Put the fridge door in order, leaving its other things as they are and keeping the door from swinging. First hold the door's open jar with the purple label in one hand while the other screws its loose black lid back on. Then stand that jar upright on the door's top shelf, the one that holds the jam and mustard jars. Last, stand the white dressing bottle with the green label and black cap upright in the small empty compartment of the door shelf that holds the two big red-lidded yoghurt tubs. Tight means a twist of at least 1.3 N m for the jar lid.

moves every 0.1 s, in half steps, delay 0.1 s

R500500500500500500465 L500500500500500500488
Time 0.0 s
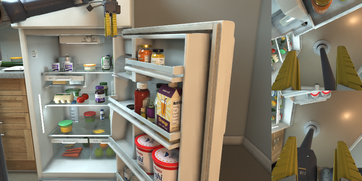C513 R419457451500600500526500403111e448427375 L466499512500600500520500402110e414441580

R501512503500508513500 L507522479506504496500
R506528508500522530500 L517554445516512491500
R511540510500530542500 L526580420517518487500
R509542510501532547500 L526588414512518483500
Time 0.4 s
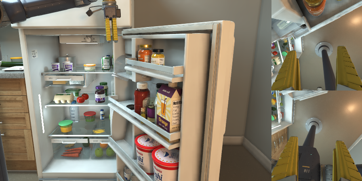C513 R421462452482598501513503401093e452438376 L469509502505600508513508401106e421445571

R507542511498532548500 L524588419505518479500e545570444
R509542511498532548500 L523590421504518476500e539580450
R511542512498532548500 L523592421502518475500
R511540512498532548500 L521594421503516473500
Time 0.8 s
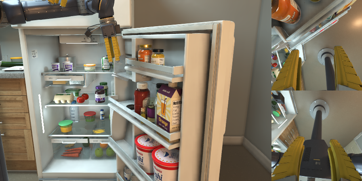C513 R422471455450586508488502401076e457461374 L474528485522597511501511401098e429460558

R511540510496532547500 L520594424503514473500
R513540511496530547500 L519598428503514472500
R513540511496530547500 L515602438498514468500
R515540512496530547500e482610483 L511604449494514462500e496614480
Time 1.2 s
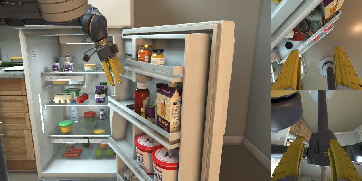C513 R425479457426564520467491406076e456483371 L478548470542590510494514401098e434477546

R515540512496530547500 L503596473485512459500
R516540510496528549500 L490582503477514456500
R518538510496528547500 L478560539474514453500
R518536510496528547500 L468542563474512453500
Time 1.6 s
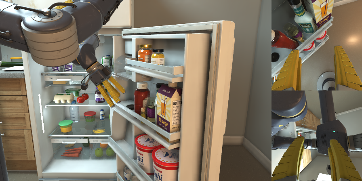C513 R429488459414536536454474415076e450504367 L476566469567574494487504401098e426501556

R518536508494526547500 L464528581477508452500e412586620
R521538507494526549500 L463516593482502447500e404578611
R523540508495526551500 L470508604487496445500e403570598
R521540505495526551500 L482502612492492444500e405556584
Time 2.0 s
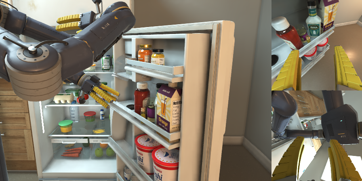C513 R433495461415507552451453426076e440522362 L469570487589544484485496401098e408518578

R523540506495526551500 L498498609496490450500e421538568
R525538507495524551500 L511498601500492458500e440520551
R526540505496524549500 L519498581501494466500e460508535
R526542505495524551500 L514498558502496477500
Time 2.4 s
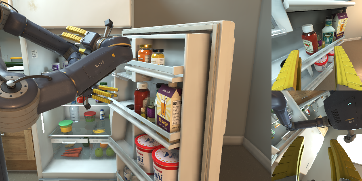C513 R438504462428480567460433437076e428536357 L471569508598515489489499401098e395522589

R527542503497524552500 L506498532502498488500
R529542502497524552500 L504500514500498494500
R529542502497522552500 L502500505
R530544500496522554500
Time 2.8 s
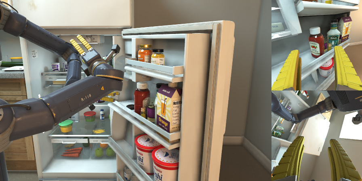C513 R444513463452459578479420444076e415547353 L472569512599509490490500401098e393523591

R529546502496522554500
R530544500497522552500
R530546498497522552500
R533548497499522552500
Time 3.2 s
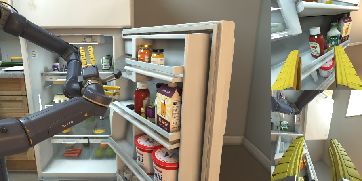C513 R451523463484449584503414448076e401556351 L472569512599509490490500400098e393523591

R533548497498520554500
R531550496498520554500
R532550494501520553500
R532552494501520553500
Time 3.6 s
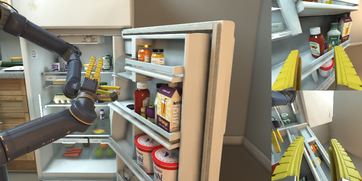C513 R458533462516449585529421447076e388562350 L472569512599509490490500400098e393523591

R532552492501520553500
R533554490500520555500
R533554490502520556500
R531554490503520554500
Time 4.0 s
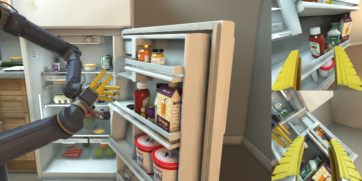C513 R465545460546461580550437441076e377566351 L472569512599509490490500400098e393523591

R529556489503520554500
R531558490503520554500
R531558490503520554500
R530560487503520554500
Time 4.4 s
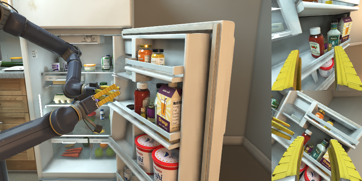C513 R471557458568483571562461432076e368571356 L472569512599509490490500400098e393523591

R529560485503520554500
R528562486504520554500
R526558486504520550500
R524550487504518544500e486520552
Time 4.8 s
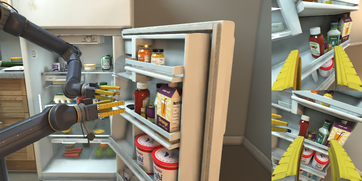C513 R477570454579509561561487422076e364575365 L472569512599509490490500400098e393523591

R517538489501514534500
R511526493500510523500
R508514496500506513500
R504508499500502506500
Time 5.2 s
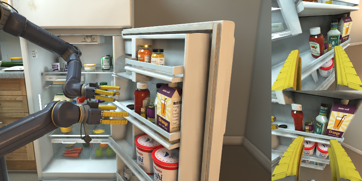C513 R480576453580523555557499418076e363577371 L472569512599509490490500400098e393523591

hold
hold
hold
L535502497
L568506494e536488474
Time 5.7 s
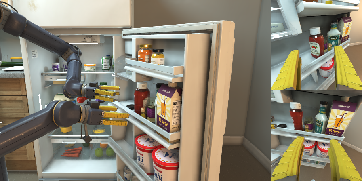C513 R480576453580524555557500418076e363577371 L472569512599509490490500400098e394523590

L584506491e546484465
L579508491e542486466
L574506494e537488466
L566506493e532490469
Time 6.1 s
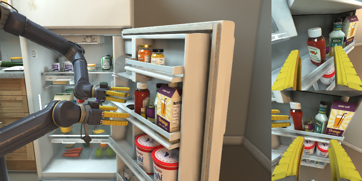C513 R480576453580524555557500418076e363577371 L489571510599508490490500400098e403520583

L555504494e526492473
L546504495e521494476
L542504495e521494477
L539504497e518494479
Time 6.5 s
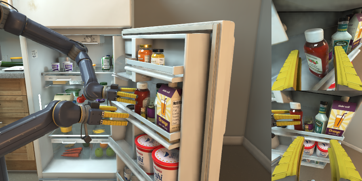C513 R480576453580524555557500418076e363577371 L501572509599508490490500400098e408519577

L526502498
hold
hold
L500500500500500500476
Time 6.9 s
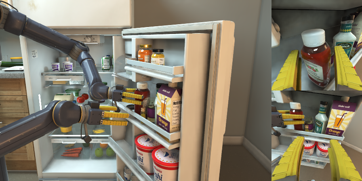C513 R480576453580524555557500418076e363577371 L505572509599509490490500400098e409519575

L500500500
hold
hold
hold
hold
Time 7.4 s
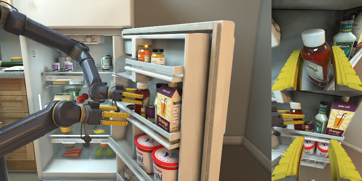C513 R480576453580524555557500418076e363577371 L505572509599508490490500400081e409519575

hold
hold
hold
hold
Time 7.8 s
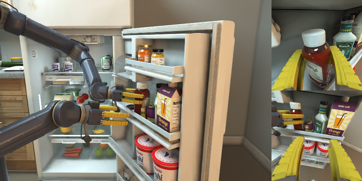C513 R480576453580524555557500418076e363577371 L505572509599508490490500400076e409519575

L495498509
L490494518
L483494530
L483496532
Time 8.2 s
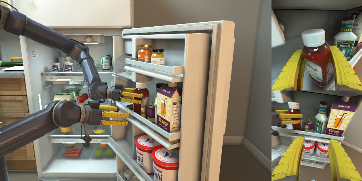C513 R480576453580524555557500418076e363577371 L503572512599509490490500400076e407518579

L485500531e488492523
L488502523501500498518
L493502514
hold
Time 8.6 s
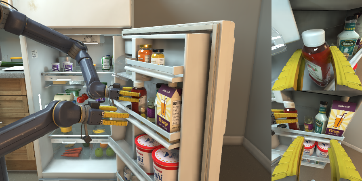C513 R480576453580524555557500418076e363577371 L500572517599508490490500400080e405517583

hold
hold
hold
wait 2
L461496503
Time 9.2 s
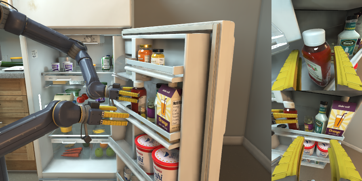C513 R480576453580524555557500418076e363577371 L500572517599508490490500400097e404517583

L423494507e463504540
L402492513e454504548
R500500500 L406492510500500500500e453506543
L411494514499496504500e453510539
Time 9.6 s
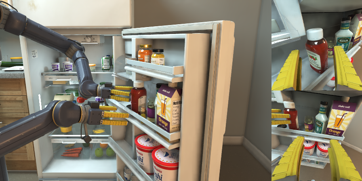C513 R480576453580524555557500418076e363577371 L485571519599509490490500400097e396518591

L424496518497492508487e457508534
L454500522497486514500
L482506528495480520500
L505510534495474526500
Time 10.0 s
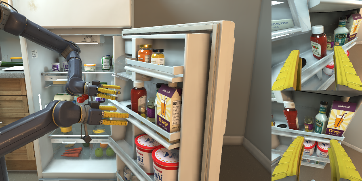C513 R480576453580524555557500418076e363577371 L472570523599517498498498400091e389520596

R502500505 L515512537493470532500e510496495
R517500538 L519512538493468533500e518490491
R533500575 L520512539493468533500
R539500594 L520514541494466536500
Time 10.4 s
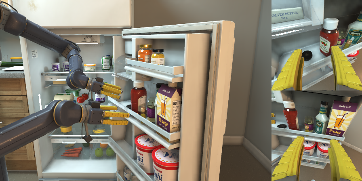C513 R482576458580524555557500418076e367579379 L475573530591538517520495402084e392518595

R540500592 L519512536494468536500
R535500582 L517510531493470532500e527488482
R530500574 L515510531493474525500
R521500550 L511506518495482520500
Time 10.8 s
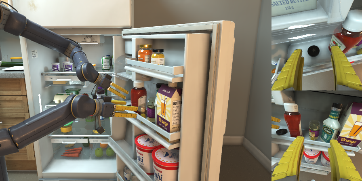C513 R490576477580524555557500418076e375579397 L479575538574559533542498409084e397517592

R513500530 L504504512497490514500
R506500515 L502502507500494506500
hold
R500500500
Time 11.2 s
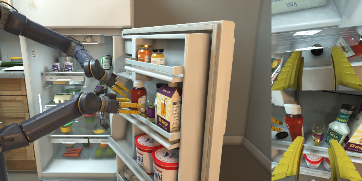C513 R493576483580524555557500418076e376579402 L480576541566565537549500413084e398516591

hold
L500500500
hold
R504502501
R524508517
R546514533
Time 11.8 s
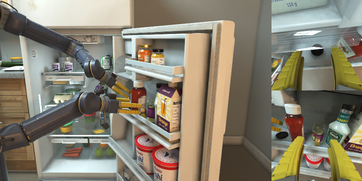C513 R494576483580524555557500418076e378579403 L480576541566565537549500413084e398516591

R554514540
R551514537
R546514533
R542514531 L504504501
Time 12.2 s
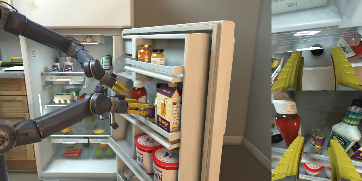C513 R505579491580524555557500418076e388575410 L480576541566565537549500413084e398516590

R535512527 L514526507
R533510522 L526550515
R528508518 L533560520e507512486
R524506517 L533556520e510508484
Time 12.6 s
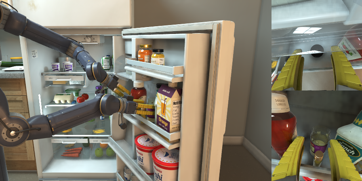C513 R512582496580524555557500418076e395572415 L484583543566565537549500413084e399519588

R524508517 L530544519
R524508517 L523532514
R524508517 L521524512
R522506516 L521520512
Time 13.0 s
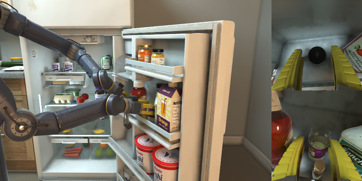C513 R517583500580524555557500418076e399569419 L490592546566565537549500413084e400520585

R514506509 L514514509
R505502504
R500500500
R500500500500500500460 L500500500500500500474
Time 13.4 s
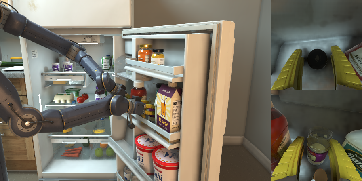C513 R520584502580524555557500418076e401568420 L492594548566565537549500413084e401521585

R500500500500500500460
R500500500499500502460
hold
R500500500500500500460
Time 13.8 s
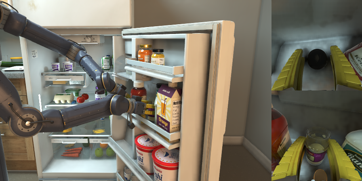C513 R520584502580525555557500418066e402568420 L492594548566565537549500413070e401521585

R500500500501500498490
R500500500500500500490 L500500500
R500500500500500500490
hold
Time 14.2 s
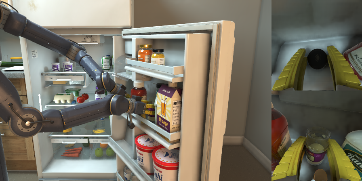C513 R520584502580524555557500418065e401568420 L492594548566565537549500413064e401521585

hold
hold
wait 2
R500486500
R498468499
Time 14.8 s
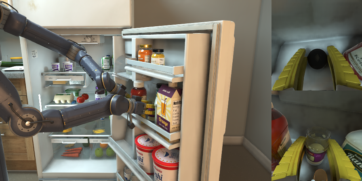C513 R520584502580524555557500418065e401568420 L492594548566565537549500413064e401521585

R497444497
R495432496 L498498499
R495424496 L489482494
R489426494 L479464486e497486514
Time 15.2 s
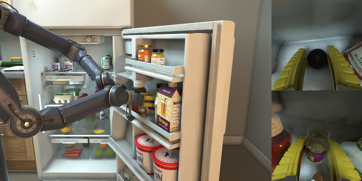C513 R519571501580525555557500418065e401568420 L491593547566565537549500413064e400520585

R470444481 L463450479e493482519
R450466466 L448442472e491486520
R432484453 L436438465
R423494446 L430436459
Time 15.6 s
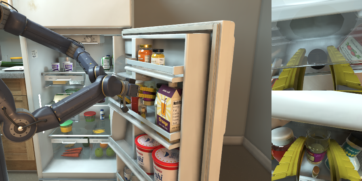C513 R509562494580525555557500418065e394572414 L481581541566565537549500413064e398517590

R418502444 L423438454499500502500e491504507
R420508445 L421442447500504500500e496506501
R423524446502494501500 L435460437502514501500e503508492
R429542448500488500500 L454482425502524501500e509510486
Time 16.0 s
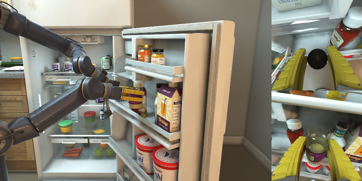C513 R492564483579525556558500418065e379578402 L465569530568565533544500410064e396518591

R435560450500484500500 L475502413500536500500e514504484
R438570453500482500500 L485516404500546500500e518496485
R438574453500482500500 L492522402500550500500e520490484
R439574451500482500500 L492524400499552502500e522486484
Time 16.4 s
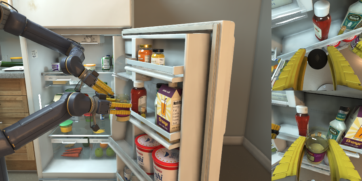C513 R479578472572525565567500426065e371578379 L461571511575565512516501401064e400518587

R439574451500480500500 L490524399497552501500e525484483
R440574452500480500500 L492522400498554499500e528482480
R441574450500482500500 L492524400500554500500e529480476
R439572451500482500500 L492524400499552502500e533480471
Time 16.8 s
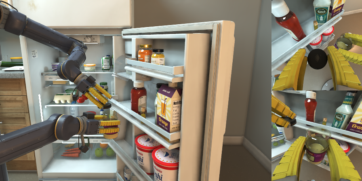C513 R466593462563524574576500435065e370570356 L460576490574565484478501402064e406515582

R439574451499480502500 L490524399499552502500e535480466
R444568455499482502500 L492522402499548502500e537480460
R466544469 L492520408497536501500e536492451
R487516489498496499500 L494516413498522499500e532506443
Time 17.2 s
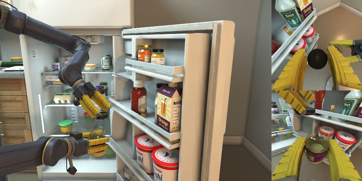C513 R455606453555525580583500444065e374561342 L458581469565566461448500414064e414513573

L494516420500510500500e527520435
R502498501 L494516426e520528435
L494516445e511526449
L497516467
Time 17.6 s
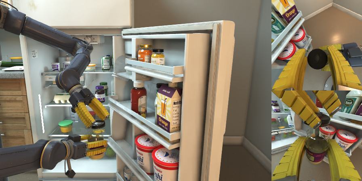C513 R455607454554525580583500444065e374561341 L457584454563566459445500417064e418518560

L497514484
L501508492
L499504496
hold
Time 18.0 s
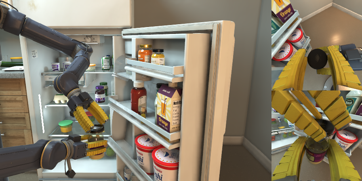C513 R455607454554525580583500444065e374561341 L457586452563566458445500417064e418520558

hold
hold
L494500500494500492500
L490500499489500483500
L491504501490500486500
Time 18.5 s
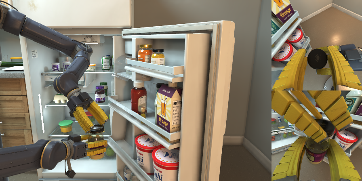C513 R455607454554525580583500444065e374561341 L456587451565562457445500417064e415524560

L497508501494500492500
L503506497
L506502496500500500500
L506502496504500506500
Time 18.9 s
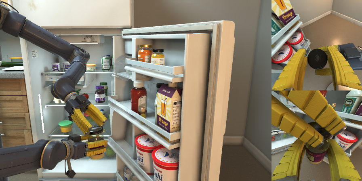C513 R455607454554525580583500444065e374561341 L456588451569557455445500417064e413527560

L503504497507500511500e522474486
L503506499507500511500e524472487
L502506501507500511500
L500504500
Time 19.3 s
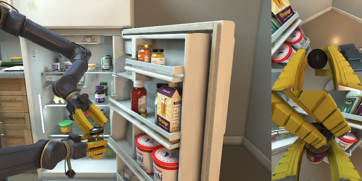C513 R455607454554525580583500444065e374561341 L456589451565563457445500417064e417522557

L500502500502500505500
hold
hold
hold
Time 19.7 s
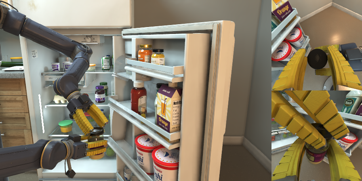C513 R455607454554525580583500444065e374561341 L456589451563566458445500417064e418521557

L500504500
L500508500501500498518
hold
L500502500500500500500
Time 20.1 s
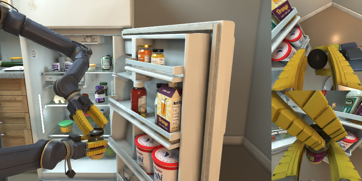C513 R455607454554525580583500444065e374561341 L456590451563565458444500417064e417522557

hold
hold
hold
L500500500501498503500
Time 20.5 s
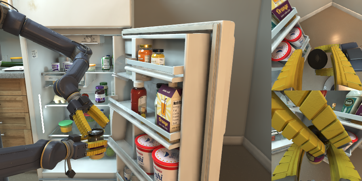C513 R455607454554525580583500444065e374561341 L456590451563566458444500417083e417522557

L502506501511492518500
L502510501521484537500
L502510501525476545500e553434432
L499512504524472546500
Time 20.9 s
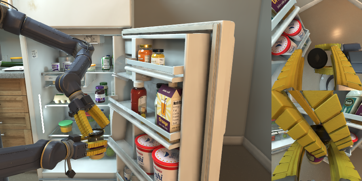C513 R455607454554525580583500444065e374561341 L457592451551582472454499411083e424514548

L496512505522470548500
L494508504518468546500
L494506504514464545500
L492506504510462544500
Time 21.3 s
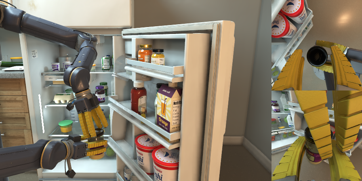C513 R455607454554525580583500444065e374561341 L456594452525597493476499403083e431505536

L490506503509460541500
L489504502506460538460
L493502502502474524460
L497500501501490509460
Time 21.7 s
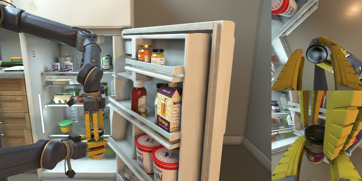C513 R455607454554525580583500444065e374561341 L454595453501600500502500400083e432503530

hold
L500500500500500500460
L500500500500500500460
L499502502500500500460
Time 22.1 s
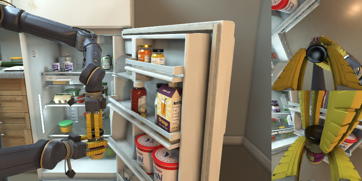C513 R455607454554525580583500444065e374561341 L454595453500600500503500400060e432503530

L500502500500500500490
L500500500500500500490
L500500500500500500490
hold
hold
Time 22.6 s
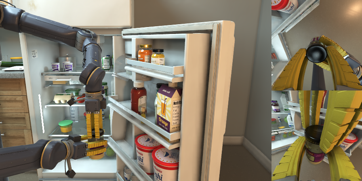C513 R455607454554525580583500444065e374561341 L454595453500600500503500400060e432503530

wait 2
L499502502500536500500
L499502502500572500500
L499502502500592500500
L500500500500600500500
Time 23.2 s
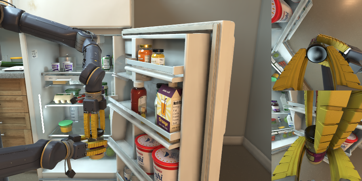C513 R455607454554525580583500444065e374561342 L454595453500600500461500408060e431505530

L500500500500604500500
L500500500502598501500
L500498500502562501500
L500494500500524500500
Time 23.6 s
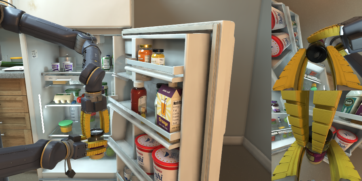C513 R455606454554525580583500444065e374561342 L454595453500600500414500449060e431507531

R500500500500498500500
hold
hold
hold
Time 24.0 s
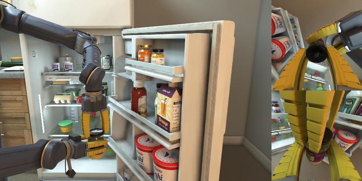C513 R455606454554525581583500444065e375561341 L454595453500600500413500451060e431507531

R501502498500500500531
hold
hold
R500502500
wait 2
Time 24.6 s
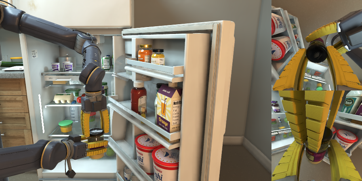C513 R455607454554525581583500444086e375561341 L454594453500600500413500451060e431507531

hold
hold
R501502503503500499500
R509520516513500492500
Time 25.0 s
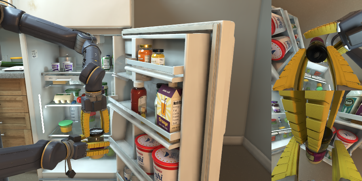C513 R455607454554524581583500444097e375561341 L454594453500600500413500451060e431507531

R519538532522500484500
R525542538527500482500
R525536538525500483500
R524522536514500490500
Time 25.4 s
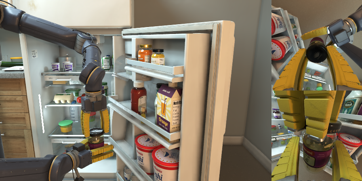C513 R459615461555503583583500445097e383566354 L454594453500600500413500451060e431507531

R520508532506500496500
R512500519
hold
hold
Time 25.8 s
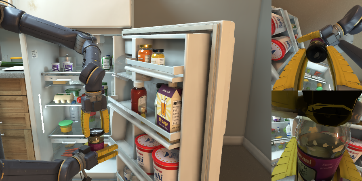C513 R462616465555500583583500445097e385568360 L454594453500600500413500451060e431507531

R498500499500500500460
R500500500500500500460
R500502500500500500460
R500500500500500500460
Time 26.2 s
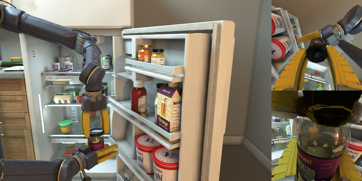C513 R462616465555500583583500445085e385568360 L454594453500600500413500451060e431507531

R500500500500500500490
R500500500500502500490
R500500500500502500490
R498500499500500500490
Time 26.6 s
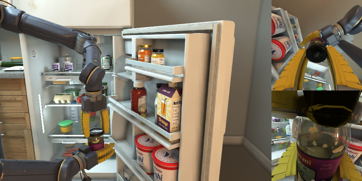C513 R462616465556500583583500444054e385568360 L454594453500600500413500451060e431507531

R500500500500500500490 L500498500
R500500500500500500490
R500500500500500500490
R501500498500500500490
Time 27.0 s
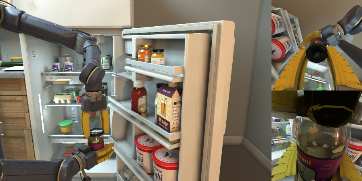C513 R462616465555500583583500445046e385568360 L454594453500600500413500451060e431507531

R500500500500500500490
R500500500500500500490
R500500500500500500490
R500500500500500500490
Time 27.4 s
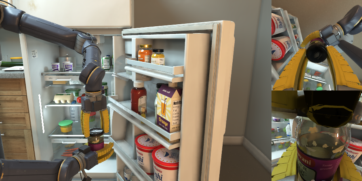C513 R462616465555500583583500445039e385568360 L454594453500600500413500451060e431507531

R500500500500500500490
R500500500500500500490
R500500500500500500490
R500500500500500500490
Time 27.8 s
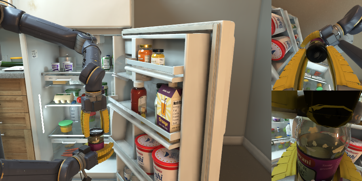C513 R462616465555500583583500445037e385568360 L454594453500600500413500451060e431507531

R500500500500500500490
R500500500500500500490
R500500500500500500490
R500500500500500500490
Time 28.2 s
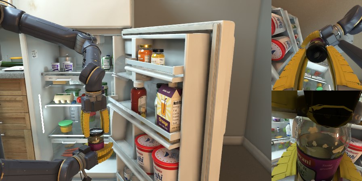C513 R462616465555500583583500445036e385568360 L454594453500600500413500451060e431507531

R500500500500500500490
R500500500500500500490
R500500500500500500490
R499500497500500500490
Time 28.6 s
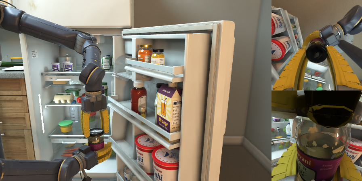C513 R462616465555500583583500445027e385568360 L454594453500600500413500451060e431507531

R498500499500500500490
R500500500500500500490
R500500500500500500490
R501500498500500500490
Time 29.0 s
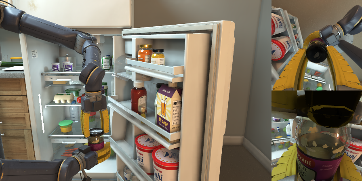C513 R462616465555500583583500445016e385568360 L454594453500600500413500451060e431507531

R501500498500500500490
R500500500500500500490
R500500500500500500490
R498500499502500501491
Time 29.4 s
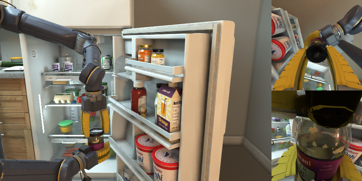C513 R462616466555500583583500445007e385568360 L454594453500600499413500451060e431507531

R499500497502502501492
R501500498500502500493
R500500500500500500493
R500500500500500500493
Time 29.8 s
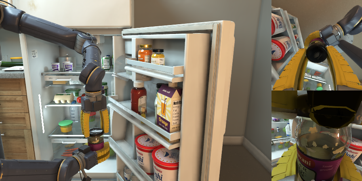C513 R462616466555500583583500445003e385568360 L454594453500600499413500451060e431507531

hold
R499500497502500501494
R501500498502500501494
R501500498500500500495
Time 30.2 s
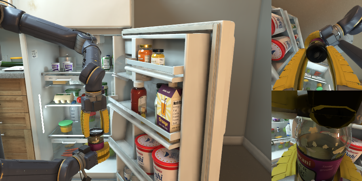C513 R462616465556500583583500444000e385568360 L454594453500600500413500451060e431507531

R500500500500500500495
R498500499502500501495
hold
hold
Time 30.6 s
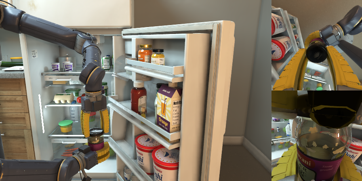C513 R462616466556500583583500444000e385568360 L454594453500600500413500451060e431507531

hold
hold
L500498500500534500500
L500498500500568500500
L499498502500582500500
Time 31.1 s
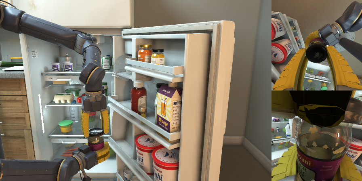C513 R462616465557500582582500443000e384568360 L454594453500600499404500472060e430508531

L499498502501580498500
L500498500503576499500
L500498500502572501500
L500496500500568500500
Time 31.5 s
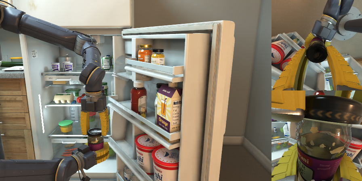C513 R462616465559500580580501441000e381569361 L454595453500600500402500521060e430509531

L500496500500562500500
R494498504501486498500 L497496501500546500500
R494498504501482496494
R498496506501480496494 L500496500
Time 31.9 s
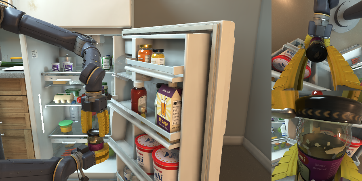C513 R462616465561501579579500439000e379570361 L454594453500600500410500544061e429510532

R499498504503484499495
R497498503503488499495 L500498500
R497498503501490498495
hold
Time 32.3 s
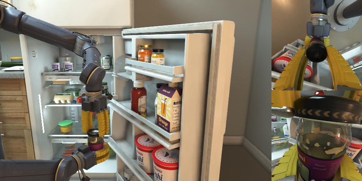C513 R462616465559501581581500441000e382569361 L454594453500600500410500544059e429510532

L500498500500510500500
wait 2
L500498500500522500500
L500498500500536500500
L498498499500542500500
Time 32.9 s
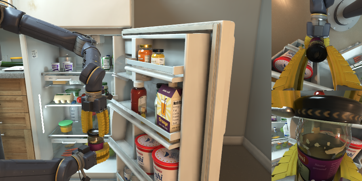C513 R463616465560501580580500440000e380570361 L454594453500600500412500548060e429510532

L498498499500542500500
L500498500500532500500
hold
hold
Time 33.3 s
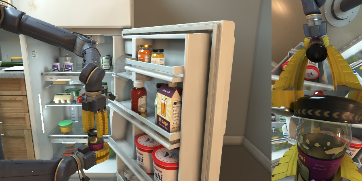C513 R462616465560501580580500440000e381570361 L454594453500600500422500563060e429511532

R497498501501488498500
R497498501
hold
L502498501500512500500
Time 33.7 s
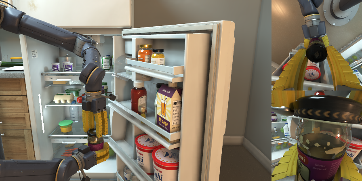C513 R462616465558500581581500442000e382569361 L454594453500600500423500564060e429511532

L500498500500532500500
R497498501 L500498500501550498500
L500500500501540498500
L500500500500520500500
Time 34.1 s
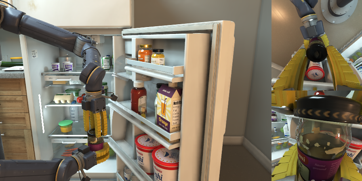C513 R462616465558500581581500442000e382569361 L454594453500600500437500577060e429511532

hold
hold
L500500500500508500516
hold
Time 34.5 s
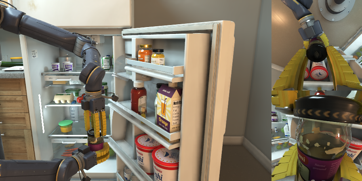C513 R462616465558500581581500442000e382569361 L454594453500600500438500579059e429511532

hold
hold
hold
hold
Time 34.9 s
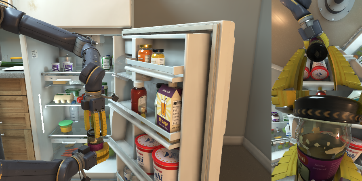C513 R462616465556500583583500444000e385568360 L454594453500600500440500580075e429511532

L499502502
L499508502
L500514500
hold
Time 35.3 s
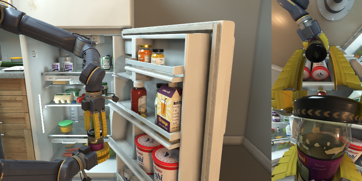C513 R462616465555499583583500445000e385568360 L454596453500600500441500581075e429513532

L500504500
hold
L500500500500500500460
L500500500500500500460
L500500500500500500460
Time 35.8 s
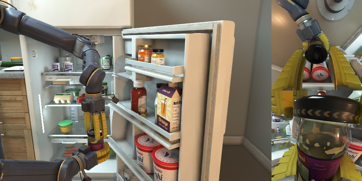C513 R462616465555499583583500445000e385568360 L454596453500600500441500581073e428513532

L500500500500500500460
L500500500500500500460
L500500500500500500490
L500500500500508500490
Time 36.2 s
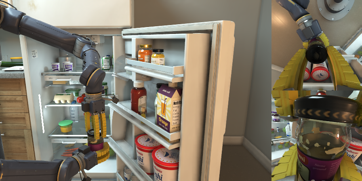C513 R462616465556500583583500444000e384568360 L454596453500600500441500581060e428513532

L500500500500524500490
L497500501500538500500
L499500502500548500500
L499500502500554500500
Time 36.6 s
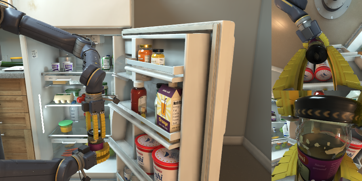C513 R463616465562501579579500438000e379571362 L454596453499600499453500588059e428513532

L500500500501560498500
R496496505501480498493 L500498500501560498500
R495496507501480498494 L500498500501558498500
R497496503501482498495 L502498501501550498500
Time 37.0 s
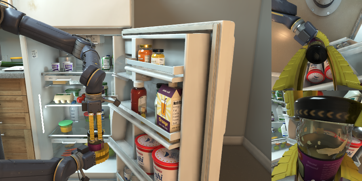C513 R463616465561501579579500439000e380570362 L454596453500600499484501599059e428514532

R497496503501484498495 L500498500502544501500
R497496503500486500495 L500498500500534500500
R497498503500488500500
hold
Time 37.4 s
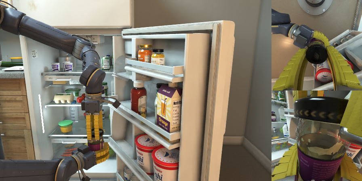C513 R462616465560501580580500440000e381570361 L454596453500600499500501600059e428515532

hold
hold
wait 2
R497496503501488498540
R497496503501488498540
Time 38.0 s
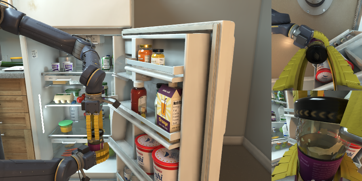C513 R462616465560501580580500440012e381570361 L454596453500600500501500600059e428515532

R499498502500488500540
R501498503500490500540 L501500498500506500500
R499498502500494500540
R499498502500494500540
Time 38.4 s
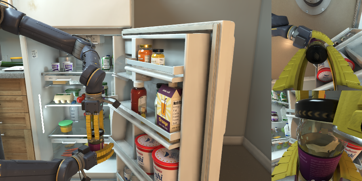C513 R462616465557500582582500443050e383569360 L454596453500600500504500600059e428515532

R499498502500496500537
hold
R501498503 L498498499
hold
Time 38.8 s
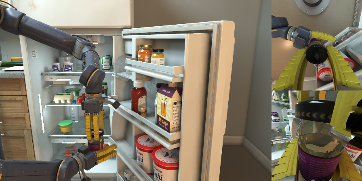C513 R462616465556499583583500444095e384568360 L454596453500600500506500600059e428515532

R493498489497498501500 L500498500500476500500
R481496470497498503500 L500498500500436500500
R474488459491500507500 L500498500500406500500
R476474464483500513500 L500498500500398500500
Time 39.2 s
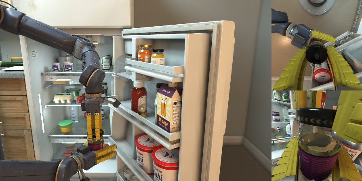C513 R460615461555502583583500445095e382566353 L454596453500600500476500597059e428514532

R481464470476500515500 L500498500500402500500
R480462472473500516500 L500498500500414500500
R484470478480500514460 L500498500500438500500
R491484489491500507460 L500498500500470500500
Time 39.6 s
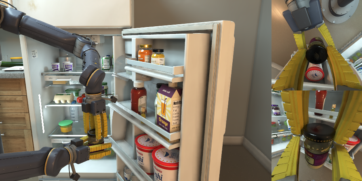C513 R455608455554522581583500444095e375561342 L454596453500600500421501561059e429512532

R499496497497498501460
R500500500501498498460
R502500501501500498460
R499500502500500500460
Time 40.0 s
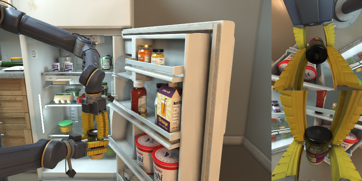C513 R455607454553525581583500445066e375561342 L454596453500600500417500555059e429512532

R499500502500500500490
R500500500500500500490
R500500500500502500490
hold
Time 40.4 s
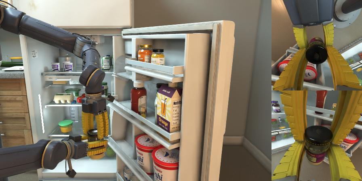C513 R455607454553525581583500445065e375561341 L454596453500600500417500555059e429512532

hold
R500500500500500500500
hold
hold
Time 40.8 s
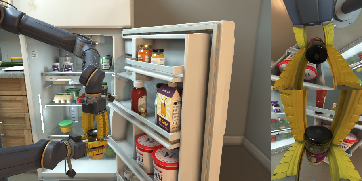C513 R455607454553525581583500445065e376561341 L454596453500600500417500555059e429512532

L500498500500498500527
hold
hold
L500498500500500500500
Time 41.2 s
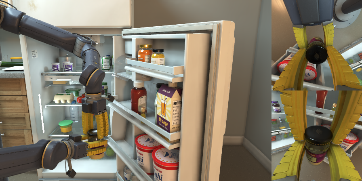C513 R455607454553525581584500445065e376560341 L454596453500600500417500555059e429512532

hold
L500500500
R502498501
hold
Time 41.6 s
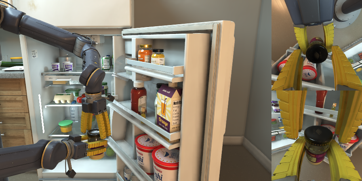C513 R455607454554525581583500445064e375561342 L454596453500600500417500555087e429512532

L499494502
L498468506
R498498495 L497442516498498499500
R481496470 L488448547492490497500
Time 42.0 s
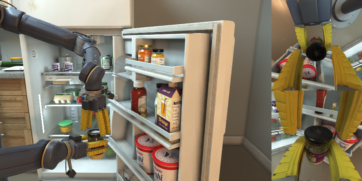C513 R455607454554525581583500445064e375561341 L453590454501600499416501555087e430507534

R468488445500502500500 L479470584485484495500
R483460445500504500500 L472486607479480495500
R512428464500508500500 L470490610475476493500
R540398482500510500500 L474490593468468489500
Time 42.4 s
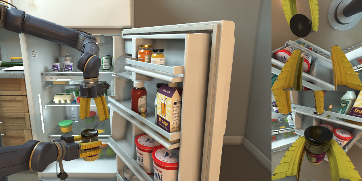C513 R452599444556526579582500442064e368556333 L448585474507599486410512541087e421507563

R553382493501512498500 L480486569460460486500
R563374496501514498500 L487486544462462487500
R563376496503514499500 L492488529470470490500
R563376496503514499500 L493488519472472490500
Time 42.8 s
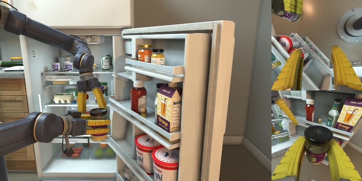C513 R464573442563526573576500435064e369558335 L445582485522591465405528512087e403515586

R561376496501514498500 L493488521468470489500
R561374496501514498500 L490488522466466488500
R561376496503514499500e565506537 L493486519464464488500
R563376496500514500500e577500539 L493484519463462485500
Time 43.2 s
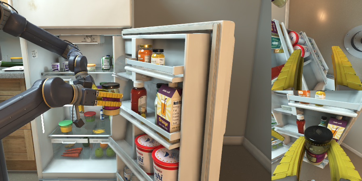C513 R477547441570525567569500428064e380559341 L444579489539578452408535481087e385525596

R561376496500514500500e591488538 L493484521463462485500
R561376496501514498500 L493484521463462485500
R563378496501514498500 L493484521461462484500
R563386501500514500500 L493484521461462484500
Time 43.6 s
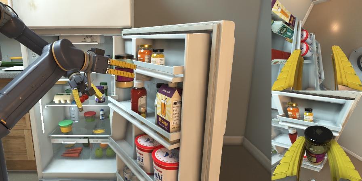C513 R490521441576525560562500421064e401554349 L442575494561559447422534448087e363538600

R566396506500512500500 L493484521461462484500
R571426520501508498500 L493484521461460484500
R574456536501504498500 L491484520461460484500
R579484548 L493484521463460485500
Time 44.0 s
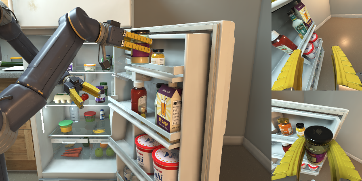C513 R505505445580525555557500418064e420546359 L440571498580538453443522421087e339553593

R581496553500502500500 L493484521463460485500
R577504552 L492484523461460484500
R568504549 L490486522465462486500
R563508543 L495494515478474490500
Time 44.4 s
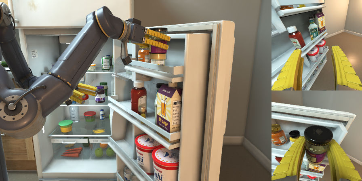C513 R521505456580525555556500417064e429543372 L439568503593519469468503405087e315568572

R558514539
R542532531
R524546517
R510552508
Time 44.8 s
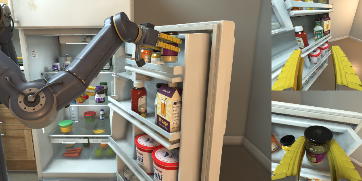C513 R531510462580525554556500417064e432543379 L438567504595516473473500404087e311570567

R507546505e482524509 L500500500
R503534503
R502528501500500500522
R500514500
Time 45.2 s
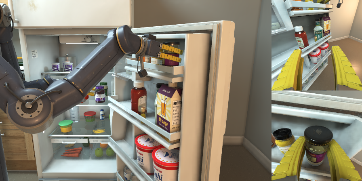C513 R532518463580525555556500417064e429546380 L439567504595516474473500404087e311570567

hold
hold
hold
hold
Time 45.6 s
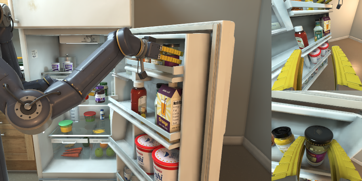C513 R532519463580525555556500417082e429547380 L438567504595516473473500404087e311570567

hold
hold
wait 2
R464490475 L541488472500500500465
R430478452 L583478444
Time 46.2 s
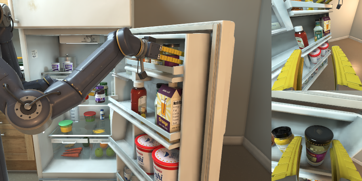C513 R531519463580525555556500417087e427547378 L439567503595516474473500404087e314571565

R416474437 L605470430
R422474439 L601472434
R440478428 L601470433
R464482414 L602470432
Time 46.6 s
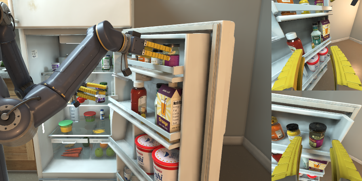C513 R514513450580525554556500417087e419549363 L461561489595515474473500404069e340576552

R487484402 L601472433e614494440
R503486393 L601472435e611486443
R513488390 L598474443500502500500
R513490396 L593480458500506500500
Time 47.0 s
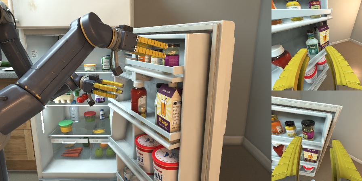C513 R512510428580525554556500417087e413541343 L482555475595515473473500404053e364574540

R508494435 L578496500499514502500
R502496475 L563510539499522502500
R500500500 L552518563500524500500
L543518559500522500500
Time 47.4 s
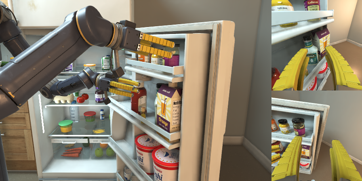C513 R514509417580525555556500417087e410537335 L498555477592515463463500407053e378563552

L529514544500518500500
L517508531500512500500
L507504515
L502500507
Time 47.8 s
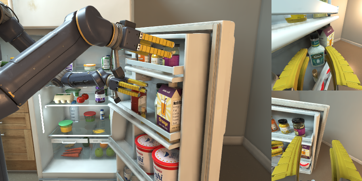C513 R514509417580525555556500417087e410537335 L504557485587515453453500412053e383555564

L501502504
hold
hold
hold
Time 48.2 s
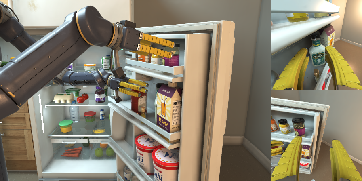C513 R514509417580525555556500417087e410537335 L504557485587515453452500412053e383555564

L524500487
Re501506504 L546500476
L555498468
L550500473
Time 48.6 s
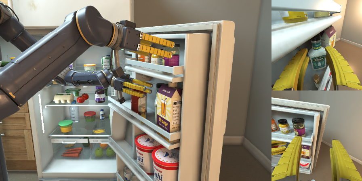C513 R514509417580525554556500417087e410537336 L511557481587515453452500412053e390553559

L542500476
L534500482
L529500485
L529500483
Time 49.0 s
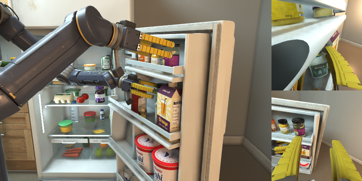C513 R514509417580525554556500417087e410537336 L519557477587515453452500412053e396550553

L529500483
L526500486
L518498491
hold
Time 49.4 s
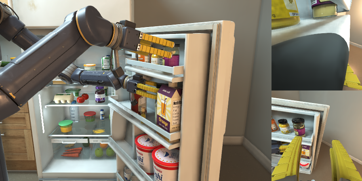C513 R514509417580525554556500417087e410537336 L525557474587515453452500412053e401548549

hold
L498502499499500502460
L500502500500500500460
L500500500500500500460
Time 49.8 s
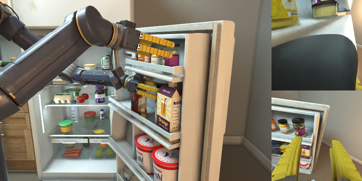C513 R514509417580525555556500417087e410537336 L525557474587515453452500412052e401548549

L500500500500500500460
L500498500500500500460
L500500500500500500490
L500500500500500500490
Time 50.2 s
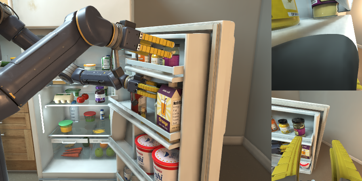C513 R514509417580525555556500417087e410537336 L525557474587515453452500412036e401548549

L500500500500500500490
hold
hold
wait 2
Le504492508
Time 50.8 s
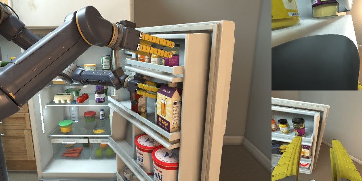C513 R514509417580525555556500417087e410537336 L525557474587515453452500412036e401548549

hold
Le510484514
hold
L500500500502498501500e509486511
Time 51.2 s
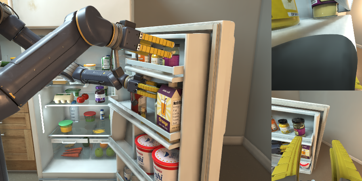C513 R514509417580525554556500417087e410537336 L525557474587515453452499412036e403545551

L496496501503484497500e484524478
L490492503502466494500e456568432
L483490500501456492500e438590392
L482488504501452490500e433584371
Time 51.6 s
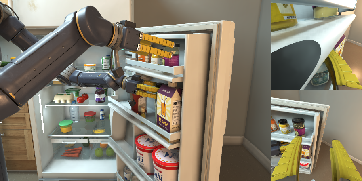C513 R514509417580525555556500417087e410537336 L523556474595513471470503405036e396555540

L480488504502452488500e435570359
L476488502501454485500e439552358
L469490498503456480500e446534375
L461490491507460475500e459520405
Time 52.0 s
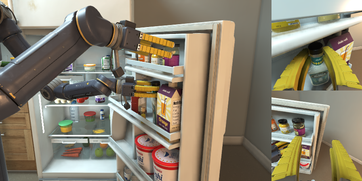C513 R514509417580525555556500417087e410537336 L518554475600503503503507400036e384566514

L452486481509468469500e474510447
L448480473510474465500e488504479
L448466472511482468500e497500490
L450448472509486474500e501498496
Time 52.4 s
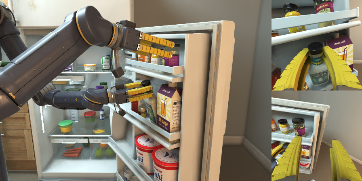C513 R514509417580525554556500417087e410537336 L508551470596480521524511403036e380567507

L446440473500490487500e495502496
L441442473493492502500e492504499
L431460474492496512500e480510502
L420480481490498516500e471516511
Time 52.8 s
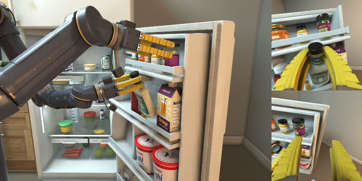C513 R514509417580525555556500417087e410537336 L495540464594480527529508405036e378569506

L413510508489500519500
L415536538489500519500
L422562560490498516500
L432576568492496512500
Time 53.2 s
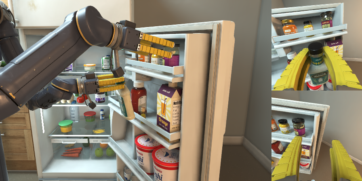C513 R514509417580525555556500417087e410537336 L477546470596496529529504404036e363576511

L445586568495494507500
L456590567499494504500e436518552
L461596565499494502500e444512552
L463598565497492501500e445508549
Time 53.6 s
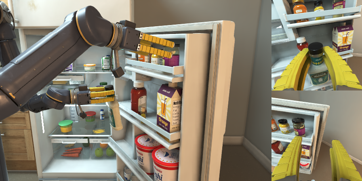C513 R514509417580525555556500417087e410537336 L467565484595500532532503405036e348580522

L463600565498492499500e448506541
L464598566500492500500e453504539
L466596567500494500500e458502536
L469590565501494498500e467500533
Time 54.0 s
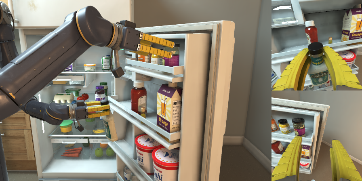C513 R514509417580525555556500417087e410537336 L459586498593499537537502407036e338581531

L478584571504494495500e480498533
L484580577506496489500e493496533
L495572583509496486500e507494534
L503560577510498482500
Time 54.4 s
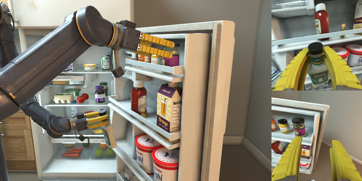C513 R514509417580525555556500417087e410537336 L456604514591490539540503408036e336580538

L504536550506500487500
L502512520
hold
hold
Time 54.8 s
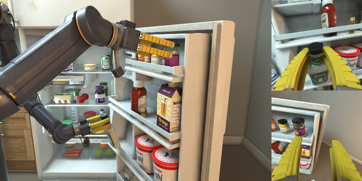C513 R514509417580525554556500417087e410537336 L456608521591485539540503408036e338579541

L527504514501500496500
L552510528505500493500
L562510534505500493500
L552510528503500497500
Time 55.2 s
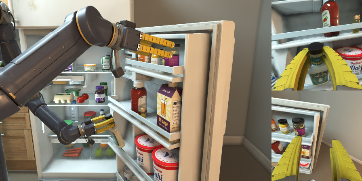C513 R514509417580525554556500417087e410537336 L465610526590480539540504408036e347578540

L543508523
L535510521
L521518512
L513524506497500503500
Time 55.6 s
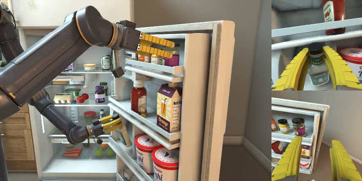C513 R514509417580525554556500417087e410537336 L472613530590479539540504408036e354577538

L513520506494500511500
L521512514492498516500
L526512515489500519500
L529514514489500519500
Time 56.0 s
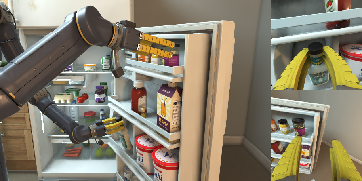C513 R514509417580525555556500417087e410537336 L476617532591492540540503409036e355576539

L526514515489500519500
L524514515489500519500
L523516512490500518500
L519518511490500516500
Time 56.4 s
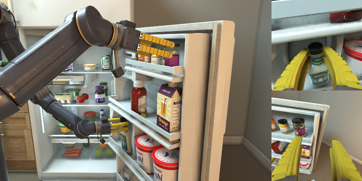C513 R514509417580525555556500417087e410537336 L481620535591508540540501408036e357575542

L513520506494500511500
L505518504498500506527
L502510501
hold
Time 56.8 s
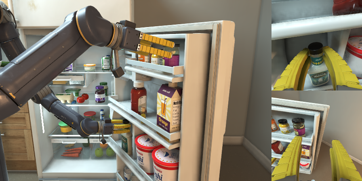C513 R514509417580525554556500417087e410537336 L483624536591514540540501408036e359575541

hold
hold
hold
L500502500
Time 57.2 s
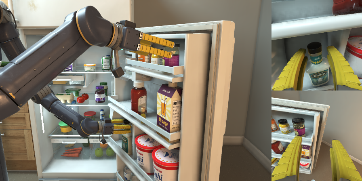C513 R514509417580525555556500417087e410537336 L483624536591514540540501408063e359575541

hold
hold
hold
hold
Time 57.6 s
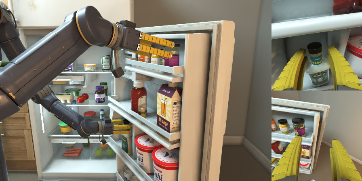C513 R514509417580525555556500417087e410537336 L483624536591514540540501408063e359575541

hold
hold
L474498489
L450496479e454510511
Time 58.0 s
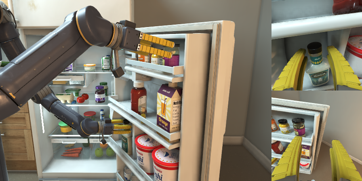C513 R514509417580525555556500417087e410537336 L482624535591514540540501408063e357575541

L437496474
L439492475
L428480469
L419466466
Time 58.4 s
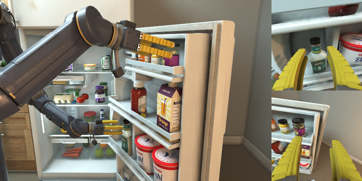C513 R514509417580525555556500417087e410537336 L468621529591514540540501408063e344578543

L421460466
L431462472e435504509
L452472481
L470482488
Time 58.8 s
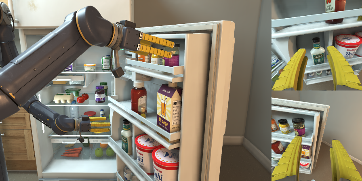C513 R514509417580525555556500417087e410537336 L453614523591514540540501408063e330579544

L486492493
L495496496
hold
hold
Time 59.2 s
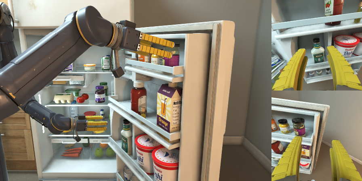C513 R514509417580525555556500417087e410537336 L451613522591514540540501408063e328579544

hold
hold
hold
hold
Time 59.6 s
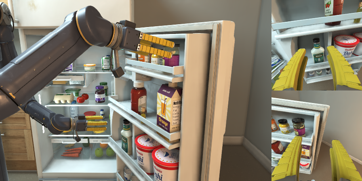C513 R514509417580525555556500417087e410537336 L451613522591514540540501408063e328579544

hold
hold
hold
hold
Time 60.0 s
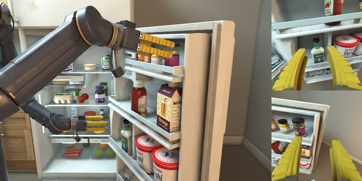C513 R514509417580525555556500417087e410537336 L451613522591514540540501408063e328579544

done
